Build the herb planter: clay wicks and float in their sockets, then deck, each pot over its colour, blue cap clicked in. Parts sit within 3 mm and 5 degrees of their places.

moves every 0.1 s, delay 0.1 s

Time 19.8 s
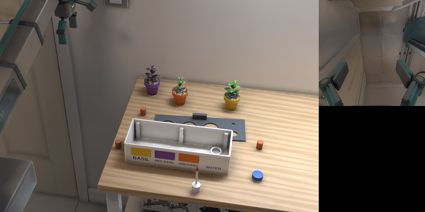C539 R424716610500600500482500402096e418666587

hold
R504503499
R510507498
R521515495
R534524491
R544531488
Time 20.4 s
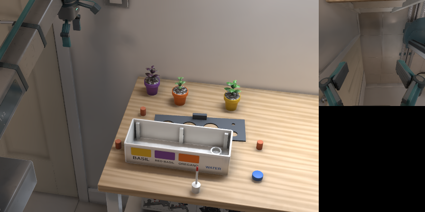C539 R428719609500600500482500402096e420668586

R550535487500500500460
R552537487500500500460
R552538487500500500460
R552538486
R552539486500500499460
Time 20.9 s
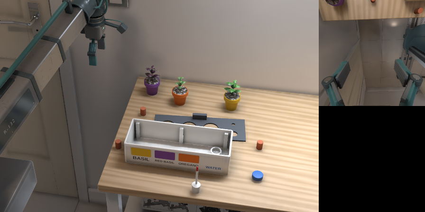C539 R449734604499600500482500402086e438681582

R551540487500500499460
R551541487500500499470
R549542488
R548543488
R543544489
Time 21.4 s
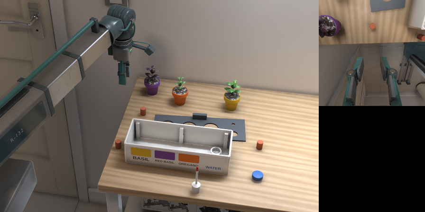C539 R471751598500600500482500402036e456696577

R538544490
R528538492
R517530495
R509519498
hold
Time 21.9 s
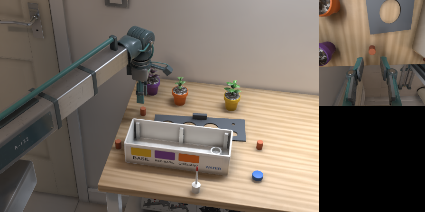C539 R484768595500600500482500402036e469710575

hold
hold
R499501500
R499508500
R499516500
R499525499
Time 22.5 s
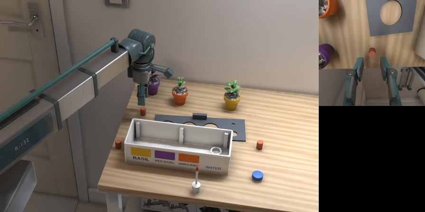C539 R484770595500600500482500402036e470713575

R499528499
R500525500
R500519500
hold
R500504500
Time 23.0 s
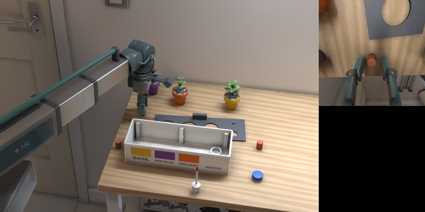C539 R484780595500600500482500402036e470722574

hold
R500501500500500500478
hold
R500500500
hold
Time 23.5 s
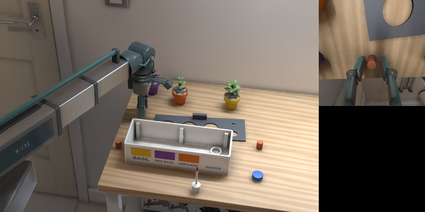C539 R484781595500600500482500402032e470723574

hold
hold
hold
R500500500500500500494
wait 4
R500492500
R500482498
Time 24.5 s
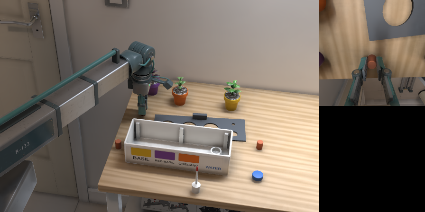C539 R484781595500600500482500402019e470723574

R501466491
R501454482
R502450468
R502454456
R503463445
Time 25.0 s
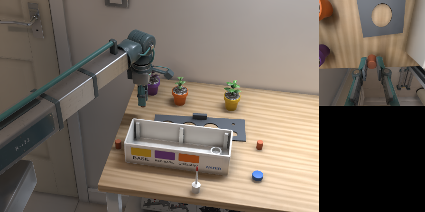C539 R485765588500600500482500402019e470711570

R503472439
R503481435
R503492435
R504508438
R503524445
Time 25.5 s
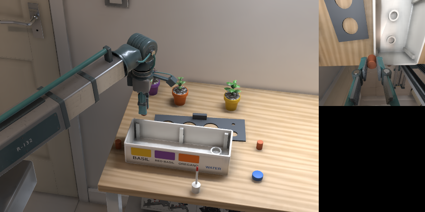C539 R486756562500600500482501402019e469701546

R502539459
R501546473
R501541486
R501531494
R500517498
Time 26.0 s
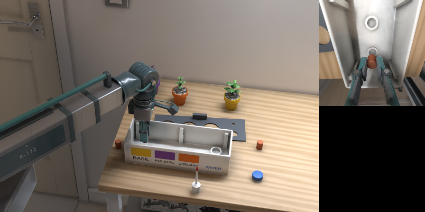C539 R487771548500600500482500402019e469713531

R500507500
hold
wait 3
R500502500
R500505500
R499507499
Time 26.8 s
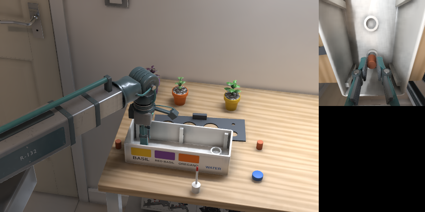C539 R487774547500600500482500402019e469717530

R499507499
R499507499
R500507500
R500507500
R500507500
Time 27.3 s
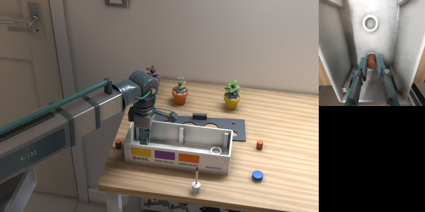C539 R487777547500600500482500402019e469719530

R500506500
hold
hold
hold
R500500500500500500512
hold
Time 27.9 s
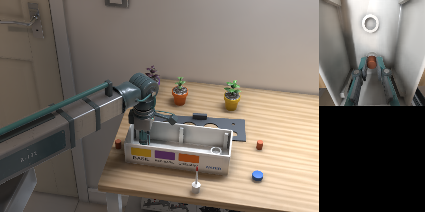C539 R487780547500600500482500402019e469721530

hold
hold
hold
hold
R500492500
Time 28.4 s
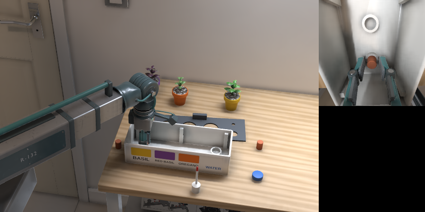C539 R487780547500600500482500402031e469721530

R499481500
R496464501
R490451503500500500505
R476448506
R462455508
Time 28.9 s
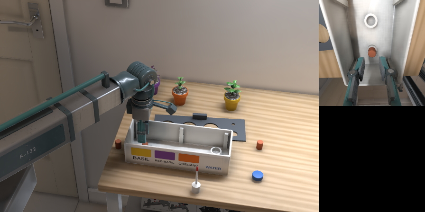C539 R485767548500600500482500402031e468713530

R453474509
R452494510
R462519508
R473535506
R485537503
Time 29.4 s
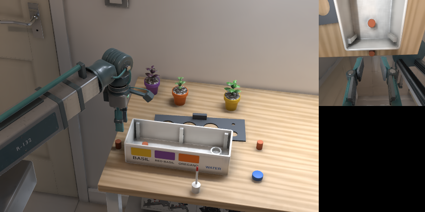C539 R468762551501600500482500402036e452705532

R493529501
R498517501
hold
hold
R500500500
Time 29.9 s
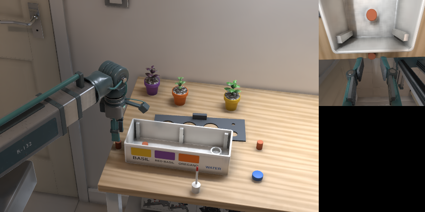C539 R465772552500600500482500402036e449714533

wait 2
R500506500
R500513500
R500520500
R500522500
R500520500
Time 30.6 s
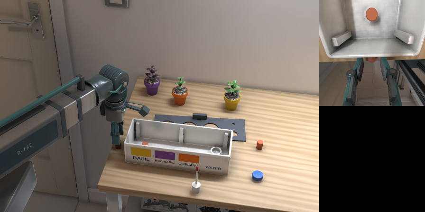C539 R465776552500600500482500402036e449717533

R500515500
R500509500
hold
hold
R500500500500500500478
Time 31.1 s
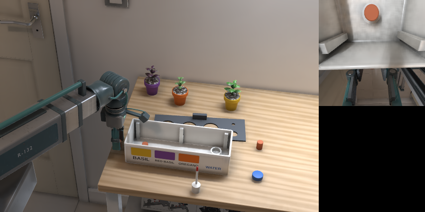C539 R465781552500600500482500402036e449722533

hold
hold
hold
hold
hold
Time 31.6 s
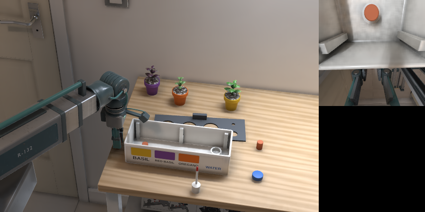C539 R465781552500600500482500402019e449722533

R500500500500500500494
hold
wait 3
R500491500
R500481500
R501462499
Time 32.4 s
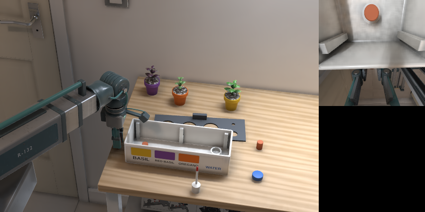C539 R465781552500600500482500402019e449722533

R503448499
R509439498
R515440497
R525456495
R534476493
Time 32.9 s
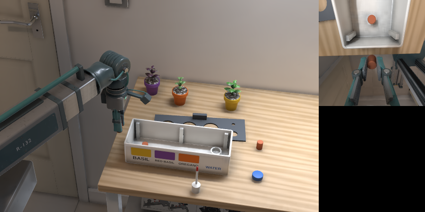C539 R467760551500600500482500402019e451705532

R545499491
R554516489
R559528488
R560533487
R556536488
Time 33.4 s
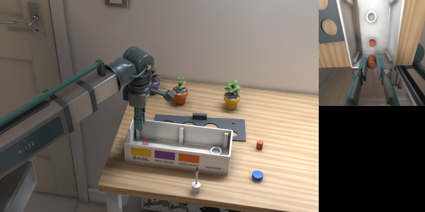C539 R486759548500600500482500402019e468704531

R549536490
R535532493
R520524496
R509514498
R503506499
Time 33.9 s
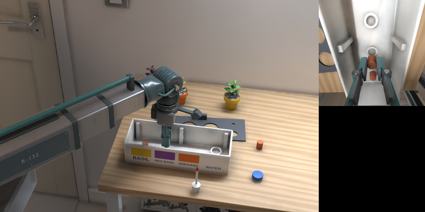C539 R505773544500600500482500402019e485715529

hold
hold
hold
R500501500
R500504500
R500506500
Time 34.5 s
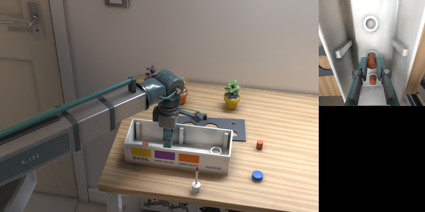C539 R506774544500600500482500402019e486717528

R500507500
R500507500
R500507500
R500507500
R500507500
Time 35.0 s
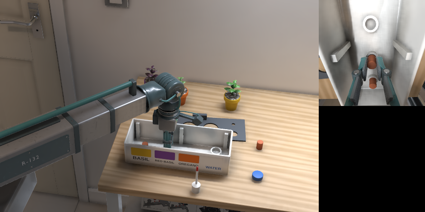C539 R506777544500600500482500402019e486719529

R500507500
hold
hold
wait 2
R499501500500500500512
hold
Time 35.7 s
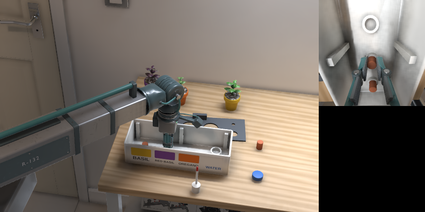C539 R506780544500600500482500402019e486721529

hold
R500500500
hold
hold
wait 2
R500492500
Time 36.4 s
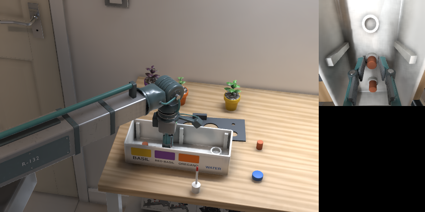C539 R506780544500600500482500402031e486721528

R501483500
R506468500
R514457501
R529456502
R544461504
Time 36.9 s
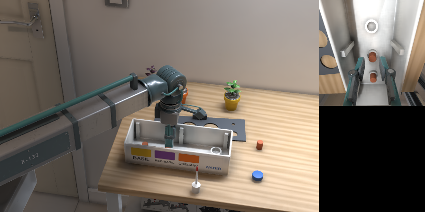C539 R508769544500600500482500402031e487714529

R556472505
R562481506500500500505
R565489505
R566494505
R567498505
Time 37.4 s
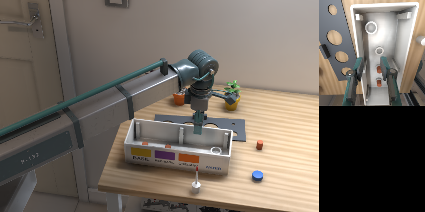C539 R532759546500600500482500402036e509703532

R567500506
R566503506
R566505506
R565509506
R564513505
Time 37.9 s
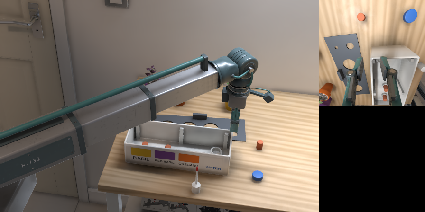C539 R561759549500600500482500402036e536703536

R556522505
R545528504
R528529502
R515523501
R505514500
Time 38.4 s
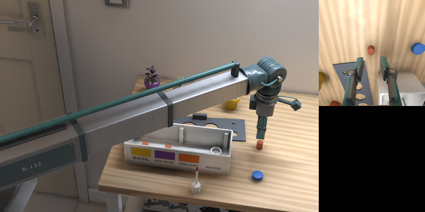C539 R580769550500600500482500402036e558711539

hold
hold
hold
hold
R500506501
R499513501500499500500
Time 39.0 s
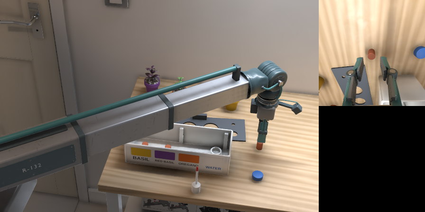C539 R581772550500600500482500402036e559714539

R499520501
R500522500
R500520500
R500516500
hold
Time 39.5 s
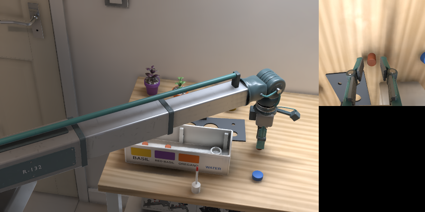C539 R581780551500600500483500401036e559721539

hold
hold
R500500500500500500478
hold
hold
hold
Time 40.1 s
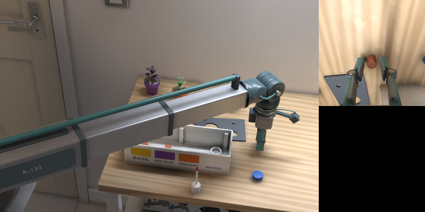C539 R581781551500600500483500401030e559723539

hold
hold
R500500500500500500494
hold
hold
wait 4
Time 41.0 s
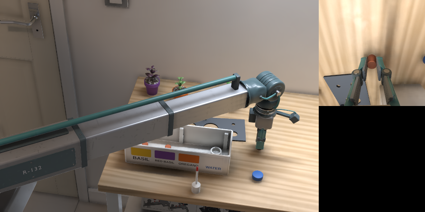C539 R581781551500600500483500401019e559723539

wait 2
R500492500
R499482500
R494466499
R487453498
R475448496
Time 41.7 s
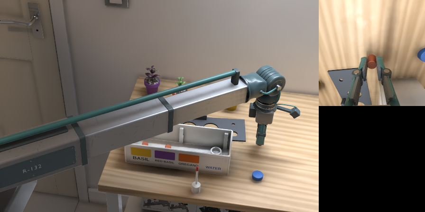C539 R580774551500600500483500401019e558718539

R463450494
R451460491
R443471489
R438482488
R435491488
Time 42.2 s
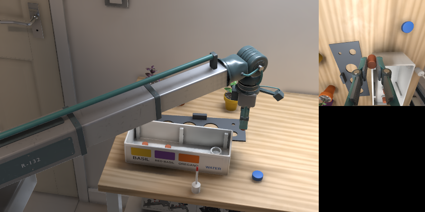C539 R562756547501600500483500401019e543701536

R434499489
R435506489
R438517489
R443528490
R455539492
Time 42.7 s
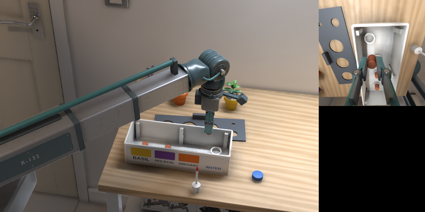C539 R535758542501600500483500401019e516702530

R468544494
R483539497
R492529499
R498516500
hold
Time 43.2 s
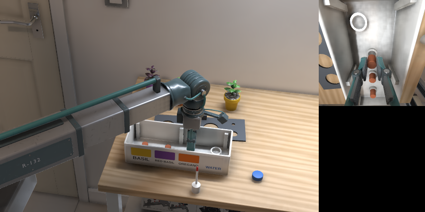C539 R524773540500600500483500401019e503715527

R500502500
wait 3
R500501500
R500503500
R500505500
R500507500
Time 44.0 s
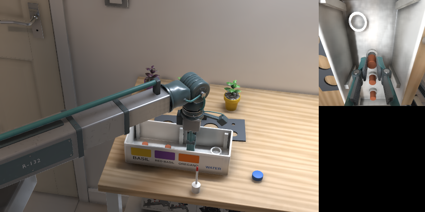C539 R524775540500600500483500401019e503717527

R500507500
R500508500
R500507500
R500507500
R500506500
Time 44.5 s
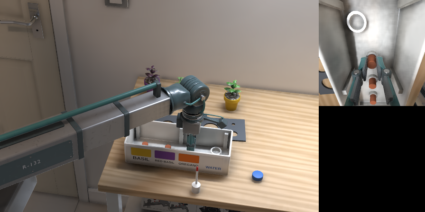C539 R524778540500600500483500401019e503720527

hold
R500502500
hold
hold
R500500500500500500512
hold
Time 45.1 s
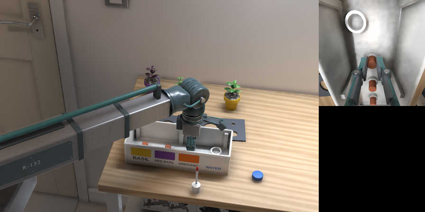C539 R524779540500600500483500401019e503721527

hold
hold
hold
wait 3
R500492500
R500481499
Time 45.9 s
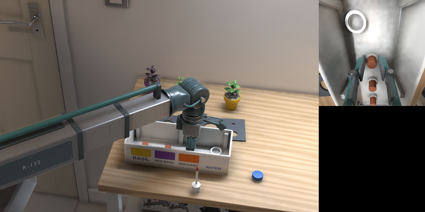C539 R524779540500600500483500401031e503721527

R500463496
R500449489
R501445475
R502449461500500500493
R503461446
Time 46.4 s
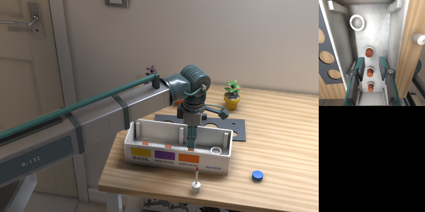C539 R524764537500600500483500401031e503708524

R504473438
R504485435
R503493439
R503500453
R502504468
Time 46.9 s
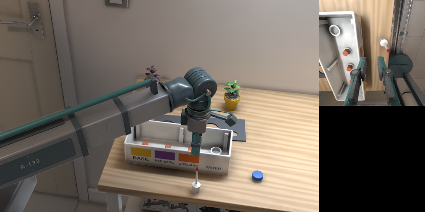C539 R526753513500600501483501401024e503698502

R501505484
hold
hold
hold
R500508500
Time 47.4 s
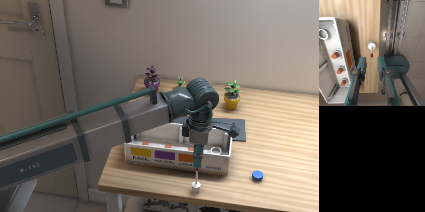C539 R526754504500600500483500401024e503699495

R500516500
R500524500
R500527499
R500524500
R500518500
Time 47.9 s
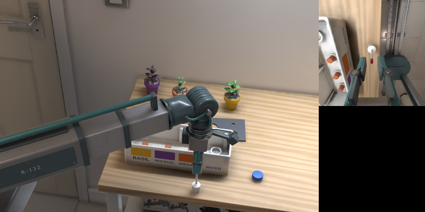C539 R526762504500600500483500401024e503705495

R500510500
hold
hold
R500500500500500500476
hold
hold
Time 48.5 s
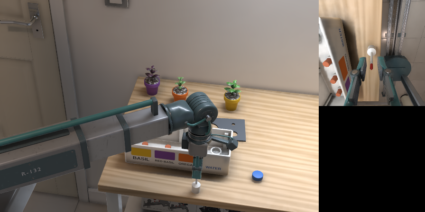C539 R526765504500600500483500401024e503709495

hold
hold
hold
hold
hold
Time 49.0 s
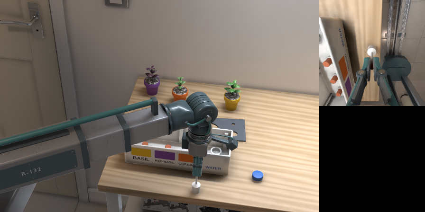C539 R526765504500600500483500401005e503709495

hold
hold
R500493500
R500483501
R501467503
R504453508
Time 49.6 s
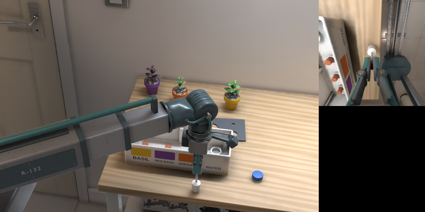C539 R526762504500600500483500401005e503707495

R508446517
R513447527
R519458539500501501500
R524471549
R527487556
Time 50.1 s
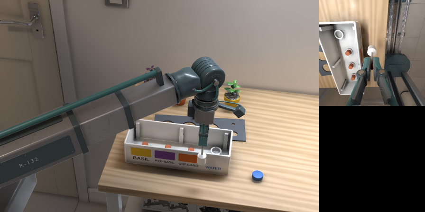C539 R531742514500600500483500402005e507690502

R528499558
R527513556
R524524551
R519536540
R512542527
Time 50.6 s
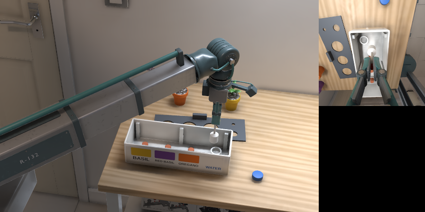C539 R542745538499600500482499402005e520690524

R506538514
R503528506
R501515502
hold
R500502500
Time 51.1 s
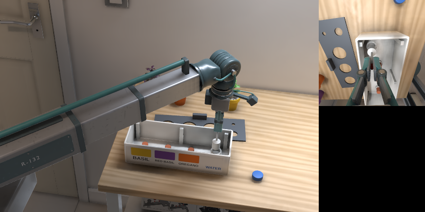C539 R544757543500600500482500402005e523702530

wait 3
R500501500
R500503500
R500506500
R501507500
R501507500
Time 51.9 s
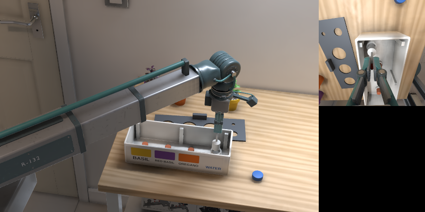C539 R544758543500600500482500402005e523703530

R500507500
R500507500
R500507500
R500507500
R500507500
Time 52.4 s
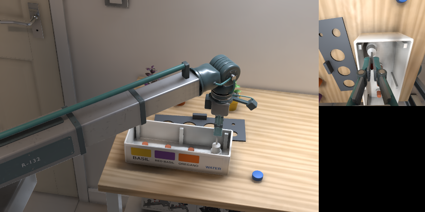C539 R545762543500600500482500402005e523706530

R500506500
R500504500
hold
R500501500
hold
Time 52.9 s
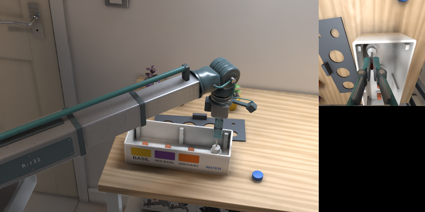C539 R545764543500600500482500402005e523708530

hold
R500500500500500500512
hold
hold
hold
hold
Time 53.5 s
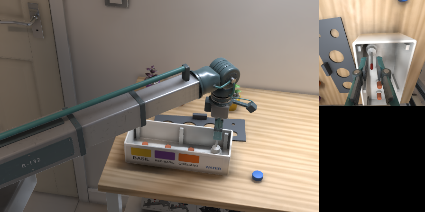C539 R545764543500600500482500402018e523708530

hold
R500491500
R500482501
R499471504
R497468511
R494477527500498500500
R490493543500497500512
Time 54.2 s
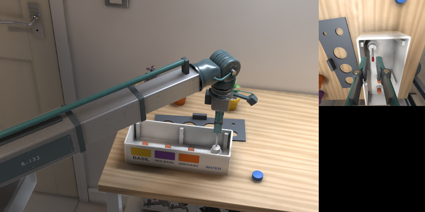C539 R544756544500600500482500402018e523701531

R487508556500497500500
R486518562500497500500
R486524564500497500500
R486528564500496500500
R486531560
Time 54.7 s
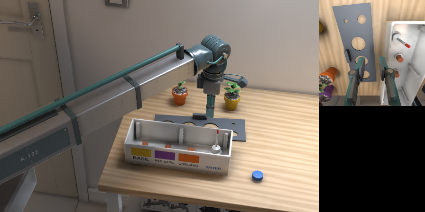C539 R539758566500600500486500401030e519703551

R487532553501497500500
R491529538
R495523523
R498514510
hold
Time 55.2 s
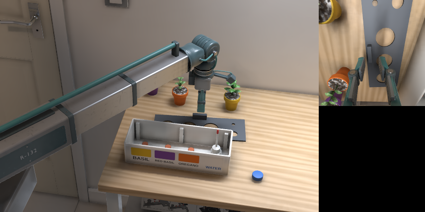C539 R535771586500600500490500400030e516713569

hold
hold
hold
R500506500
R500512500500499500500
R500519500
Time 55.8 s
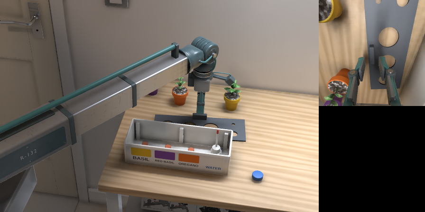C539 R534773587500600500490500400030e516715570

R500521500
R500519500
R499514500
R500508500
hold
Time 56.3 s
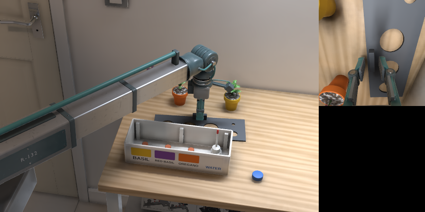C539 R534780587500600500491500400030e516722570

hold
R500500500500500499470
hold
hold
hold
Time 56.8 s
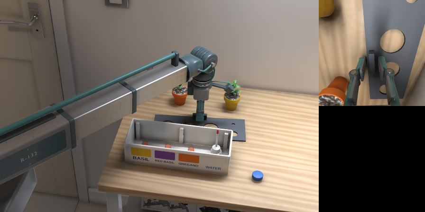C539 R534781587500600500491500400023e515723570

hold
hold
hold
hold
R500493500
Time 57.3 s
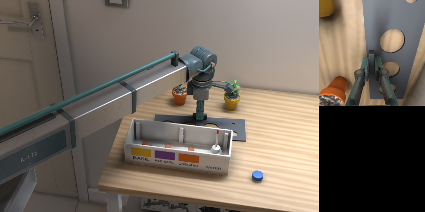C539 R534781587501600500491500400011e515723570

R500483500
R499466499
R499451497
R497441495
R496437491499501500500
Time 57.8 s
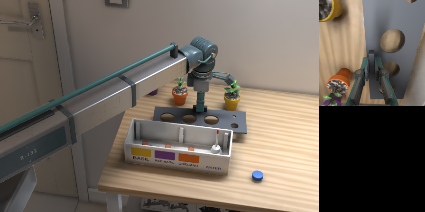C539 R534769587501600501491501400011e515715570

R492441485
R488449477500502501500
R482464467500503501500
R477478459500503500500
R473490451500504500500
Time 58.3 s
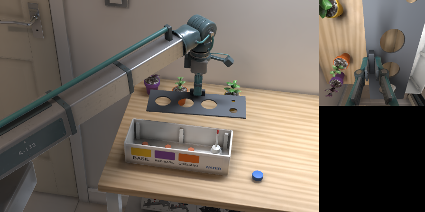C539 R529748578500600500488500401011e512694563

R471496446500504500500
R472503446499504500500
R474508452499503500500
R482512466499503500500
R489513479
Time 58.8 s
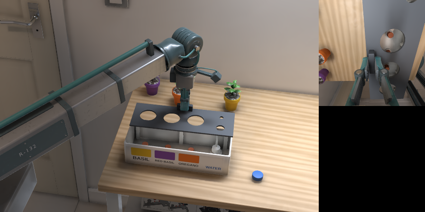C539 R518748556501600500483501401011e499694542

hold
R498505497
R500501500
R500500500
hold
hold
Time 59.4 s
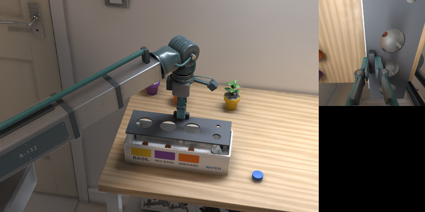C539 R516751553500600500482500402011e496697537

R500506500
R500513500500499499500
R500520500
R500522500
R500521500
R500517500
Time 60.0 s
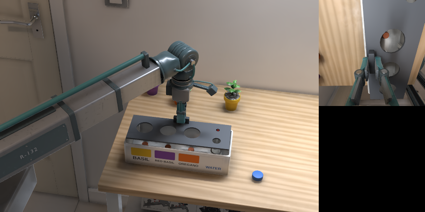C539 R516757553501600500483500402011e496702537

R500514500
R500511500
hold
hold
hold
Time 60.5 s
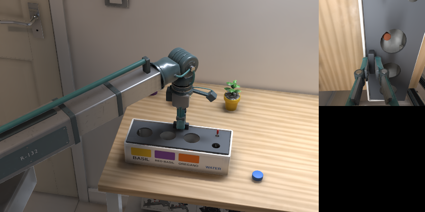C539 R516762553501600498483499402012e496706538

hold
R500499499
R500496500
R500492500
R500491500
R500493500
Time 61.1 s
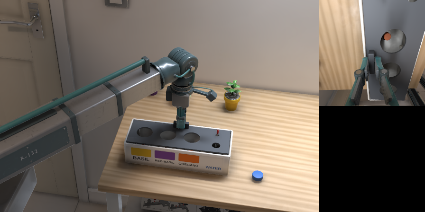C539 R516761553501600500483500402012e496706538

hold
hold
hold
R500499500501501500500
R501499500502501499500
hold
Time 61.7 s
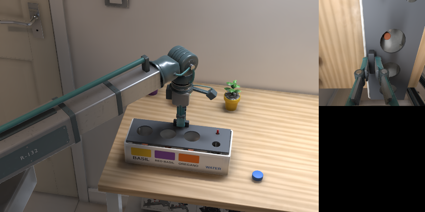C539 R516760553501600501482501402011e496704537

hold
R500499500
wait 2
R500501500
R500503500
R500505500
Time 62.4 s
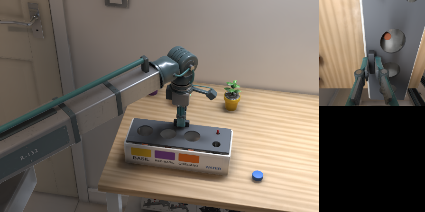C539 R516760553502600502482503402011e495704536

R500506500
R500506500
R500506500
R500505500
hold
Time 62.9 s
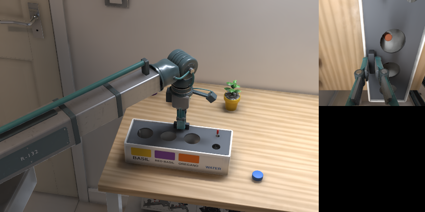C539 R516762553502600502482503402011e496706536

hold
hold
R500501500500500500512
hold
hold
hold
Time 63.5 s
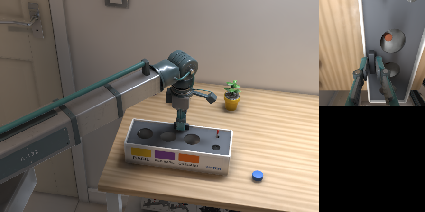C539 R516763553502600502482502402021e496707536

hold
hold
R500492500
R501484501
R505474506
R512469513
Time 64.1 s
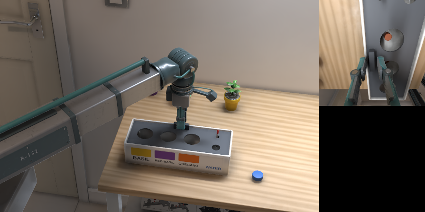C539 R517760553502600502482503402024e496705536

R524472526
R534477537
R542485545
R545489548499500501540
R545492548499500501540
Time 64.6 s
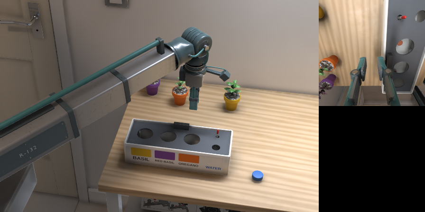C539 R528750566502600502482502402024e506696547

R545494548499500501540
R545496548500500500540
R545498548500500500540
R545500548500500500536
R545503548
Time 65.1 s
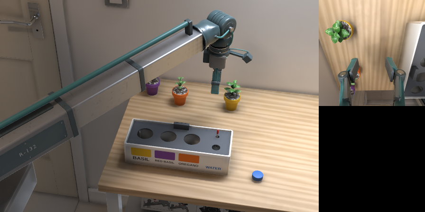C539 R548747587500600501482501402064e526693568

R542509545
R536514539500500500500
R525517527
R515516516
hold
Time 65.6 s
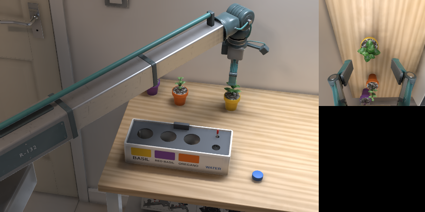C539 R563752603500600500482500402080e543696586

R502505502
hold
R500501500
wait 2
R500508500
R500517500
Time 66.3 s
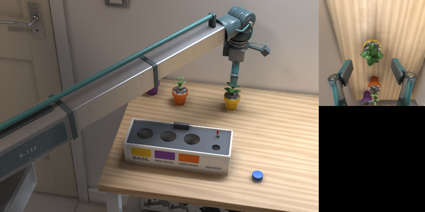C539 R564754604500600501482501402080e545699588

R500530500
R500538500
R500540500
R500537500
R500528500
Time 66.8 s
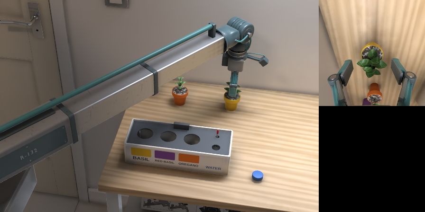C539 R564766604500600501482501402080e545709588

R500519500
R500510500
R500504500
hold
R500500500500500500475
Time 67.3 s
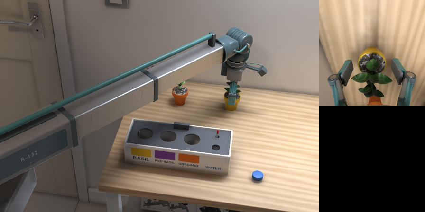C539 R564774604500600501482501402080e545717588

hold
hold
hold
hold
hold
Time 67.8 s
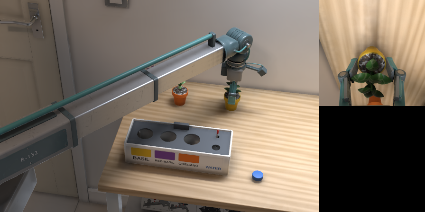C539 R564774604500600500482500402058e545717588

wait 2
R499493499
R495485496
R482477487
R469474477
R457474468
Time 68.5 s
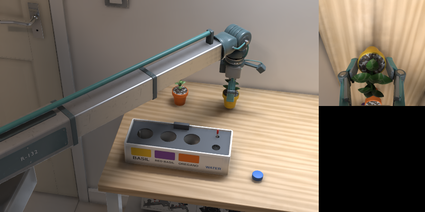C539 R561769602500600501482501402057e543713586

R452474464
R449475462
R448476462
R448477462
R449476462
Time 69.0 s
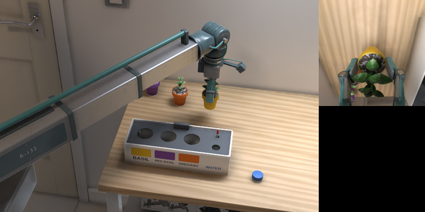C539 R540759587500600501482501402057e523704572

R449476462
R448477462
R448478462
R447479461
R447481461
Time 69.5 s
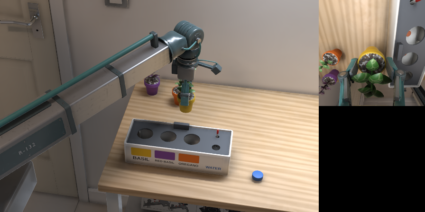C539 R518749570500600501482501402057e502695555

R447484460
R446489460
R447495461
R453507465
R462518471
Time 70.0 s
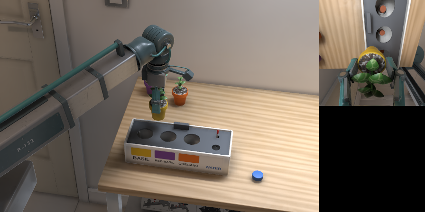C539 R496743553500600501482501402057e479690538

R476523481
R487522490
R495514497
hold
hold
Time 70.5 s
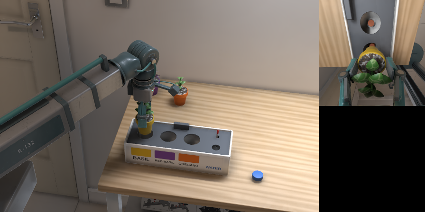C539 R487751547500600501482501402057e469697530

hold
R500507500
R500515501
R499524501500501500500
R500528501
R500525500
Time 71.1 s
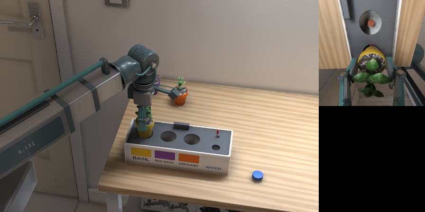C539 R487756547500600500482500402057e469701530

R500519500
R500513499
R500510500
R500506500
hold
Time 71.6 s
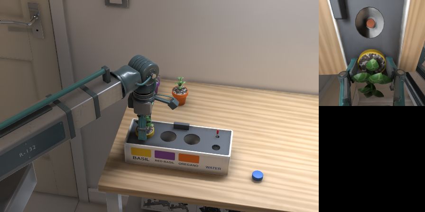C539 R487764547500600500481500402057e469708530

hold
hold
R500500500500500500512
hold
hold
hold
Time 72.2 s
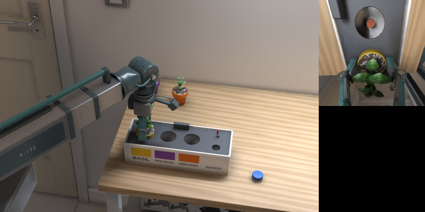C539 R487765547500600501481501402064e469709530

hold
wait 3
R500493500
R500484500
R500467500
R500454501
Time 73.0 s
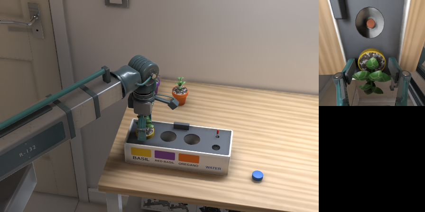C539 R487763547500600501481501402070e469707530

R500450508
R501455518
R502467535
R504479550
R504491560
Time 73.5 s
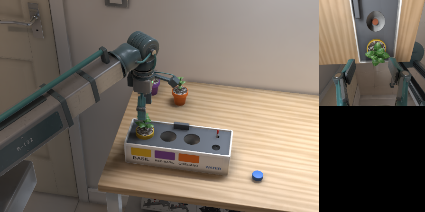C539 R487745552500600501481501402070e470692535

R505498564500500500510
R504503565
R504505565
R504507565
R505507565
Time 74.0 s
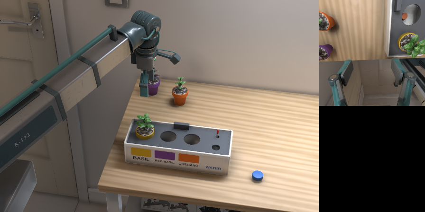C539 R489743579500600500481500402080e473690560

R504508565
R504509565
R504510564
R504512563
R504514559
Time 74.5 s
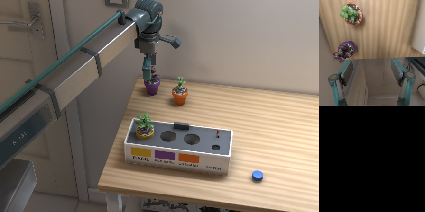C539 R491747606500600500481500402080e477693586

R504516553
R503516539
R502515523
R500509510
R500504504
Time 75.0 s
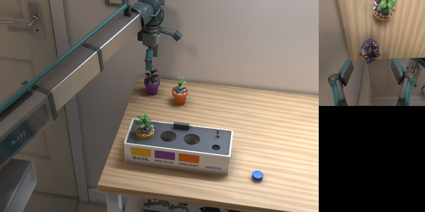C539 R492753627500600500481500402080e479698605

hold
hold
hold
R500508500
R500517500500499500500
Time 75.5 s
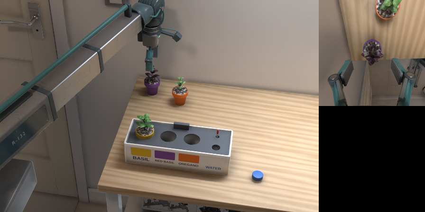C539 R492754628500600500481501402080e479699606

R500530500
R500539500
R499540499
R500536500
R500527500
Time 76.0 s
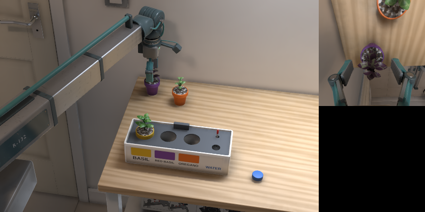C539 R492768628500600500482500402080e479710606

R500519500
R500511500
hold
R500501500
R500500500500500500476
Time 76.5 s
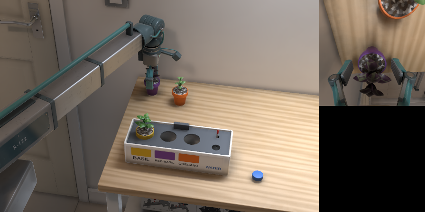C539 R492774628500600500482500402080e479717606

hold
hold
hold
hold
hold
hold
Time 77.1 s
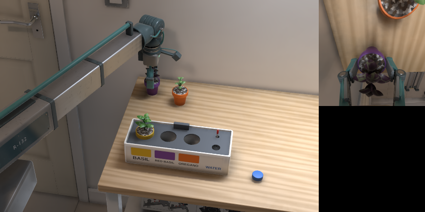C539 R492774628500600500482500402058e479717606

hold
R500493498500500500497
R501485493500499500500
R503476478500497500500
R506471461500496500500
R508471447500494500500
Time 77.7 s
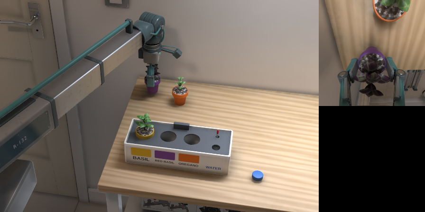C539 R493769624500600500484500401058e479713604

R510471440500493500500
R509473438500492500500
R510473437499493500500
R510473437499493500500
R510473436499493500500
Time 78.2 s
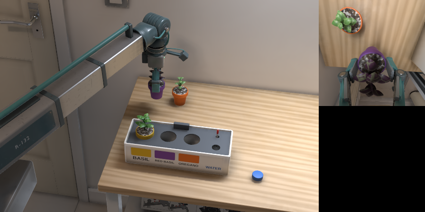C539 R497757598500600501494501400058e481703581

R510474436500492500500
R510475436500492500500
R510477436500492500500
R510480435499492500500
R510486434499492500500
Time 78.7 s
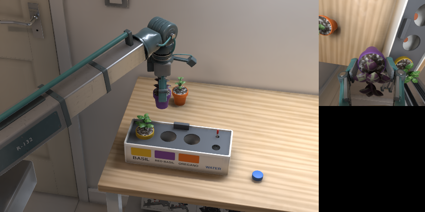C539 R501746571500600501505501400058e484693555

R510492434499492500500
R509505442500493500500
R507517453500495500500
R505523470500497500500
R503521484499498500500
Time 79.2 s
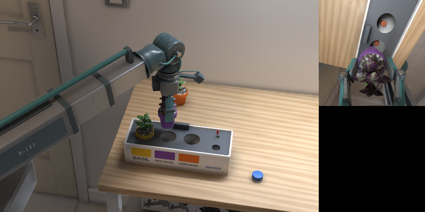C539 R505747547500600501515501401058e486692532

R501514494
hold
hold
hold
hold
R500507500
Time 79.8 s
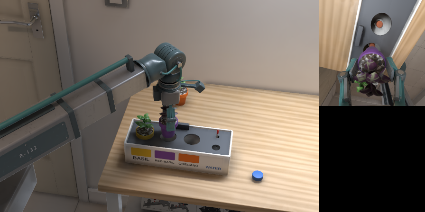C539 R506752544500600500517500401058e486697529

R500515500
R500524500
R500528501
R500525500
R500519500
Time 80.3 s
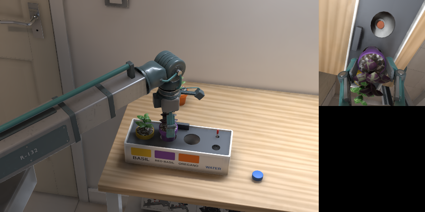C539 R506760544500600500517500401058e486703529

R500514500
R500510500
R500506500
hold
hold
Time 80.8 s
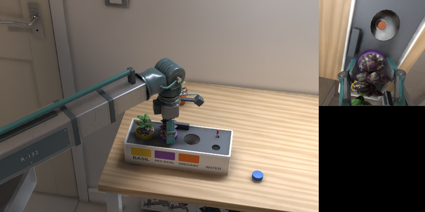C539 R506765544500600500517500401058e486709529

hold
R500500500500500500512
hold
hold
hold
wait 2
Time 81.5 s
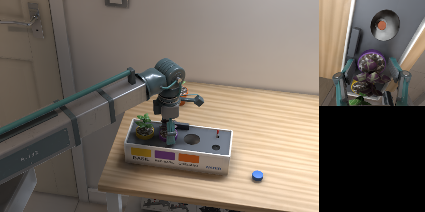C539 R506765544500600500517500401070e486709529

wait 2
R500493500
R500483500
R500467500
R500454502
R501450508500503500500
R503454518500505500500
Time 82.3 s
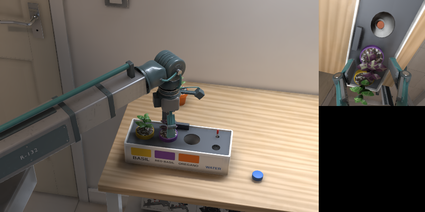C539 R506756544500600500517500401070e486701529

R506467534500510500500
R509480549500514500500
R511492559500517500500
R512501563500519500510
R512505564500519500500
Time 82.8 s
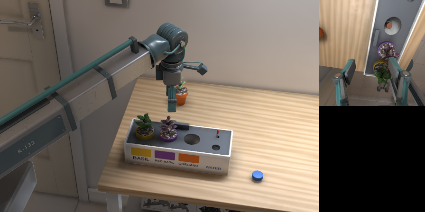C539 R508742559500600500502500400070e490689543

R511508564500519500500
R511508564501519500500
R511509564501519500500
R511511564501519500500
R511513563500518500500
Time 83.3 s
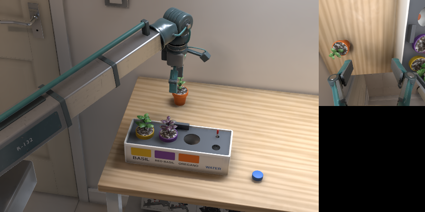C539 R513745586500600500473500404080e496691568

R510516559500517500500
R509517552500515500500
R507517537501511500500
R504515523501506500500
R502510510501503500500
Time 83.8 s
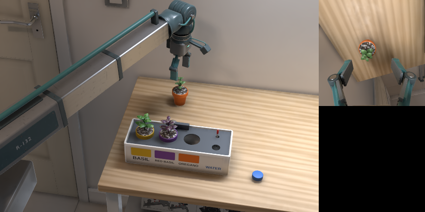C539 R517752610500600500451500413080e501697591

hold
hold
hold
hold
R500508500
R500517500
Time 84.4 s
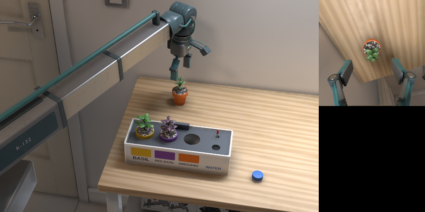C539 R518754612500600500449500414080e502699593

R500530500
R500539499
R500540499
R501536500500500499500
R500527500
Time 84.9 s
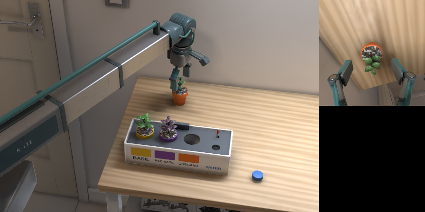C539 R518766612500600500449500414080e502710593

R500519500
R500511500
hold
R500501500
R500500500500500500475
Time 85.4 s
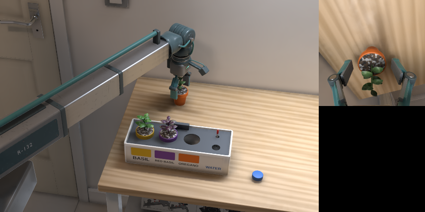C539 R518774612501600500449501414080e501717593

hold
hold
hold
hold
hold
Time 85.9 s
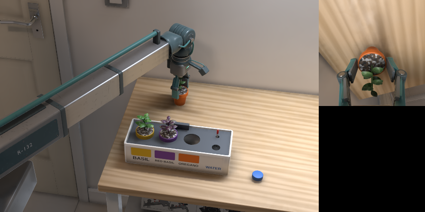C539 R518774612501600500449500414057e501717593

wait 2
R500492499
R500482496
R501467485500502500500
R502458472500504500500
R503456458500506500500
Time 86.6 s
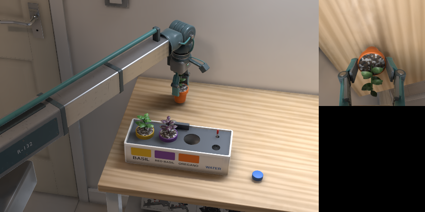C539 R518769611501600500449501414058e501712591

R504459448500507500500
R505466441500508500500
R506471437500509500500
R505475435500509500500
R505478434500509500500
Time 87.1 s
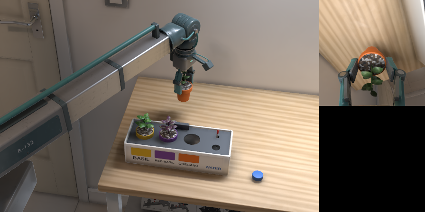C539 R520753589501600501440501420058e502698571

R505481433499509500500
R506483433499510500500
R506487432499510500500
R506494432500510500500
R505505438500508500500
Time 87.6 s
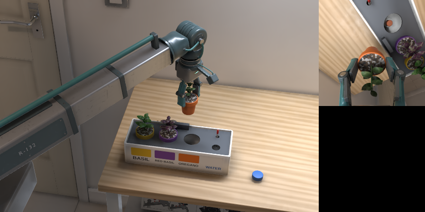C539 R522745561501600500429501429058e503691545

R504515448500507500500
R503520466
R502520482499503500500
R501514493
hold
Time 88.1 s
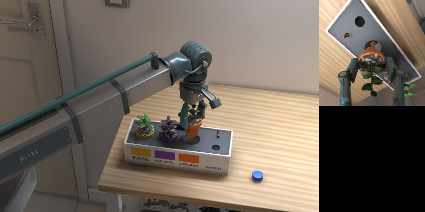C539 R524750541501600501423501436058e503696527

R500501499500500500500
hold
hold
hold
R500507501
R500515501
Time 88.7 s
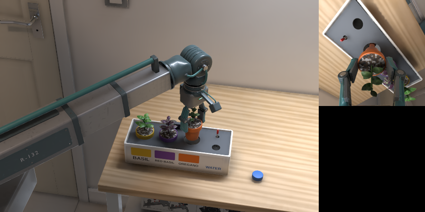C539 R524751540500600500423500436058e503697527

R500525500
R500529500
R500526500
R500519500
R499514500
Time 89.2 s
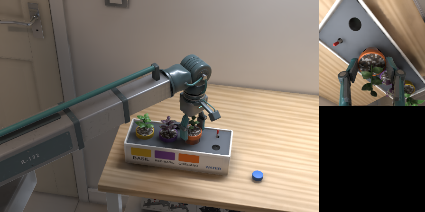C539 R524761541500600500423500436058e503705527

R500510500
hold
R500503500
hold
hold
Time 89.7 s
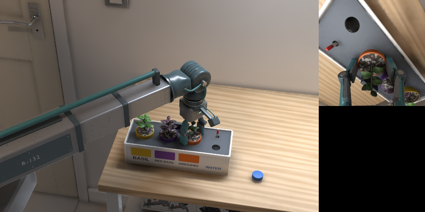C539 R524765541501600500423500436058e503709527

R500500500500500500512
hold
hold
hold
hold
hold
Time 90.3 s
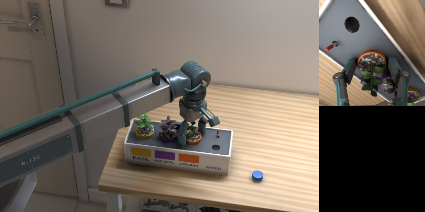C539 R524765541501600500423500436070e503709527

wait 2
R500492500
R500481500
R500463500
R502451499
R509450495
R520460490
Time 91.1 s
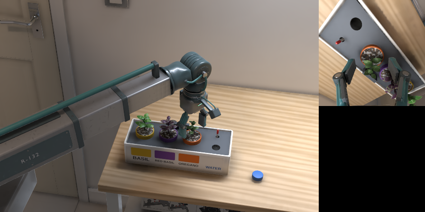C539 R524755541501600500423501436070e503700527

R536479483
R549497477500500500480
R557512473
R559522472500500500500
R558528473
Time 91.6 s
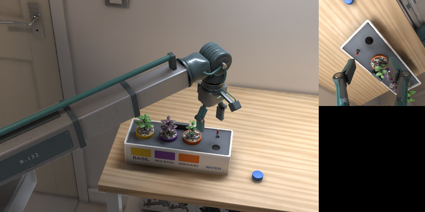C539 R539746533501600500423501436068e517693521

R557532473
R556535474
R553538475
R547541478
R538543481
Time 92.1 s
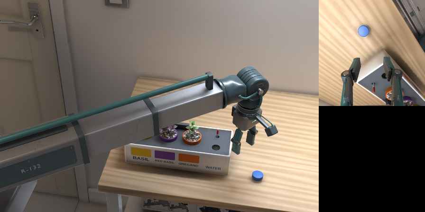C539 R564760522500600500423500436050e540704513

R525537488500500500500
R514528493
R505516497
hold
hold
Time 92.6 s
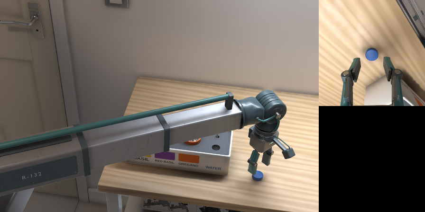C539 R574774517500600500423500436050e551717508

hold
R500505501
R500511501
R500517500
R500519500
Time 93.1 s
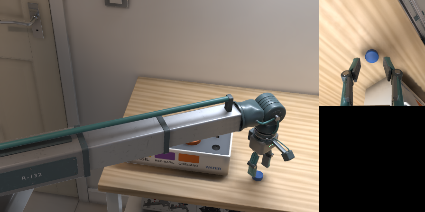C539 R574777517500600500423500436050e551718508

R500517500
R500513500
hold
hold
R500501500
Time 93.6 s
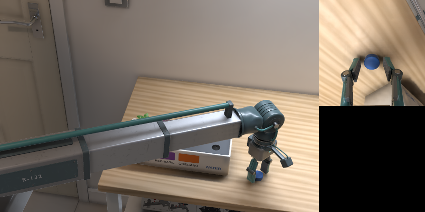C539 R574783517500600500423500436050e551724508

R500501500500500500460
R500500500500500500460
R500500500500500500460
R500500500500500500460
R500500500500500500462
hold
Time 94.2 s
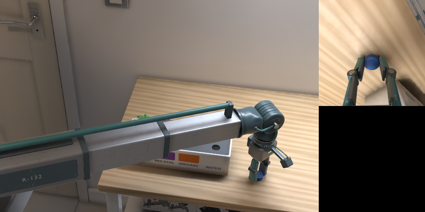C539 R574783517500600500423500436032e551724508

hold
hold
R500492500
R499482501
R495464502500502500500
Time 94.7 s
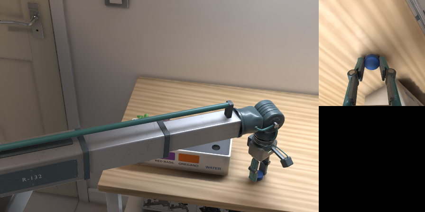C539 R574782517500600500423500436032e551724508

R489451505500503500500
R477445510500507500500
R465449515500511500500
R453460520500515500500
R445472523500517500500
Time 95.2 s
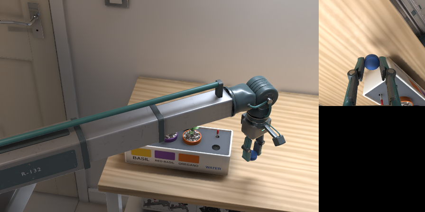C539 R566762521500600500417501444032e544707511

R443484525500517500500
R446493524500517501500
R459500518500513501500
R473505512500509501500
R487505506
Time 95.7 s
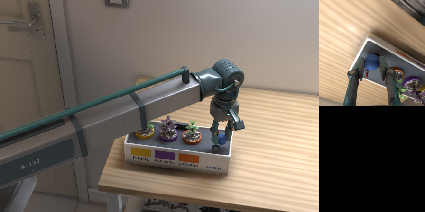C539 R544756530500600500407500464032e523701518

R495504503
hold
hold
hold
R500505500
R500510500
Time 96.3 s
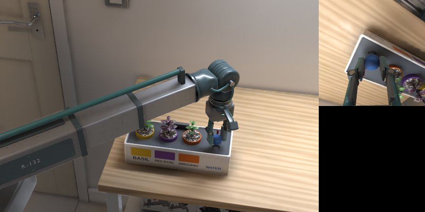C539 R542758531500600500406500466032e520702519

R500513500
R500513500
R500511500
R500509500
R500508500
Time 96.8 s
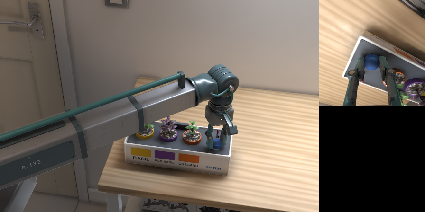C539 R542762531500600500406500466032e520706520

R500508500
R500508500
R500509500
R500510500500500500500
R500510500
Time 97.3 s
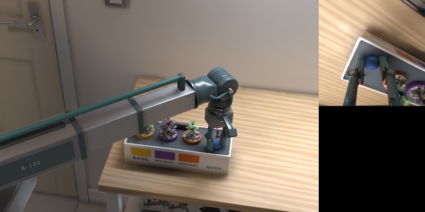C539 R542764531500600500406500466032e520708519

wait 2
R500505500
R500501500500500500512
R500500500
hold
R499498500
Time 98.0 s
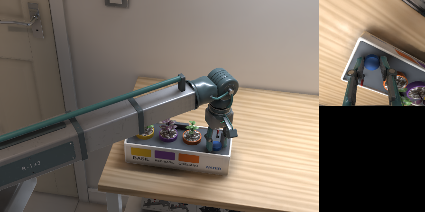C539 R542765531500600500406500466039e520708519

hold
hold
hold
R500494500
R500486500500500500516
R500472500
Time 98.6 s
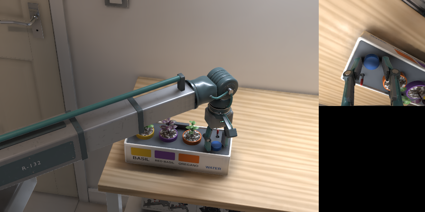C539 R542764531500600500406500466044e520708519

R500459500
R500449500
R500445500
R500446500
R500452500
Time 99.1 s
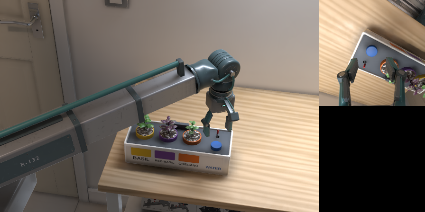C539 R542747531500600500406500466060e520693519

R500463500
R500475500
R500487500
hold
hold
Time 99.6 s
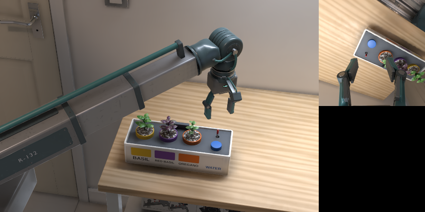C539 R542732531500600500406500466060e520680519

hold
hold
hold
hold
hold
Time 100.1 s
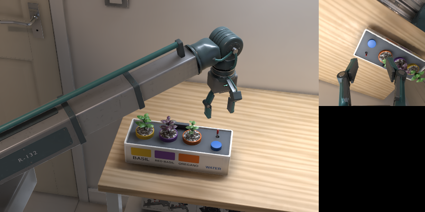C539 R542732531500600500406500466060e520680519

hold
hold
hold
hold
hold
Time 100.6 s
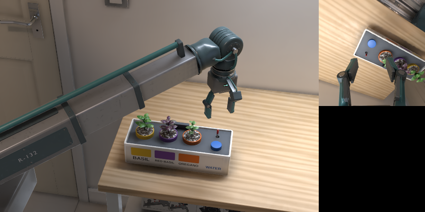C539 R542732531500600500406500466060e520680519

done
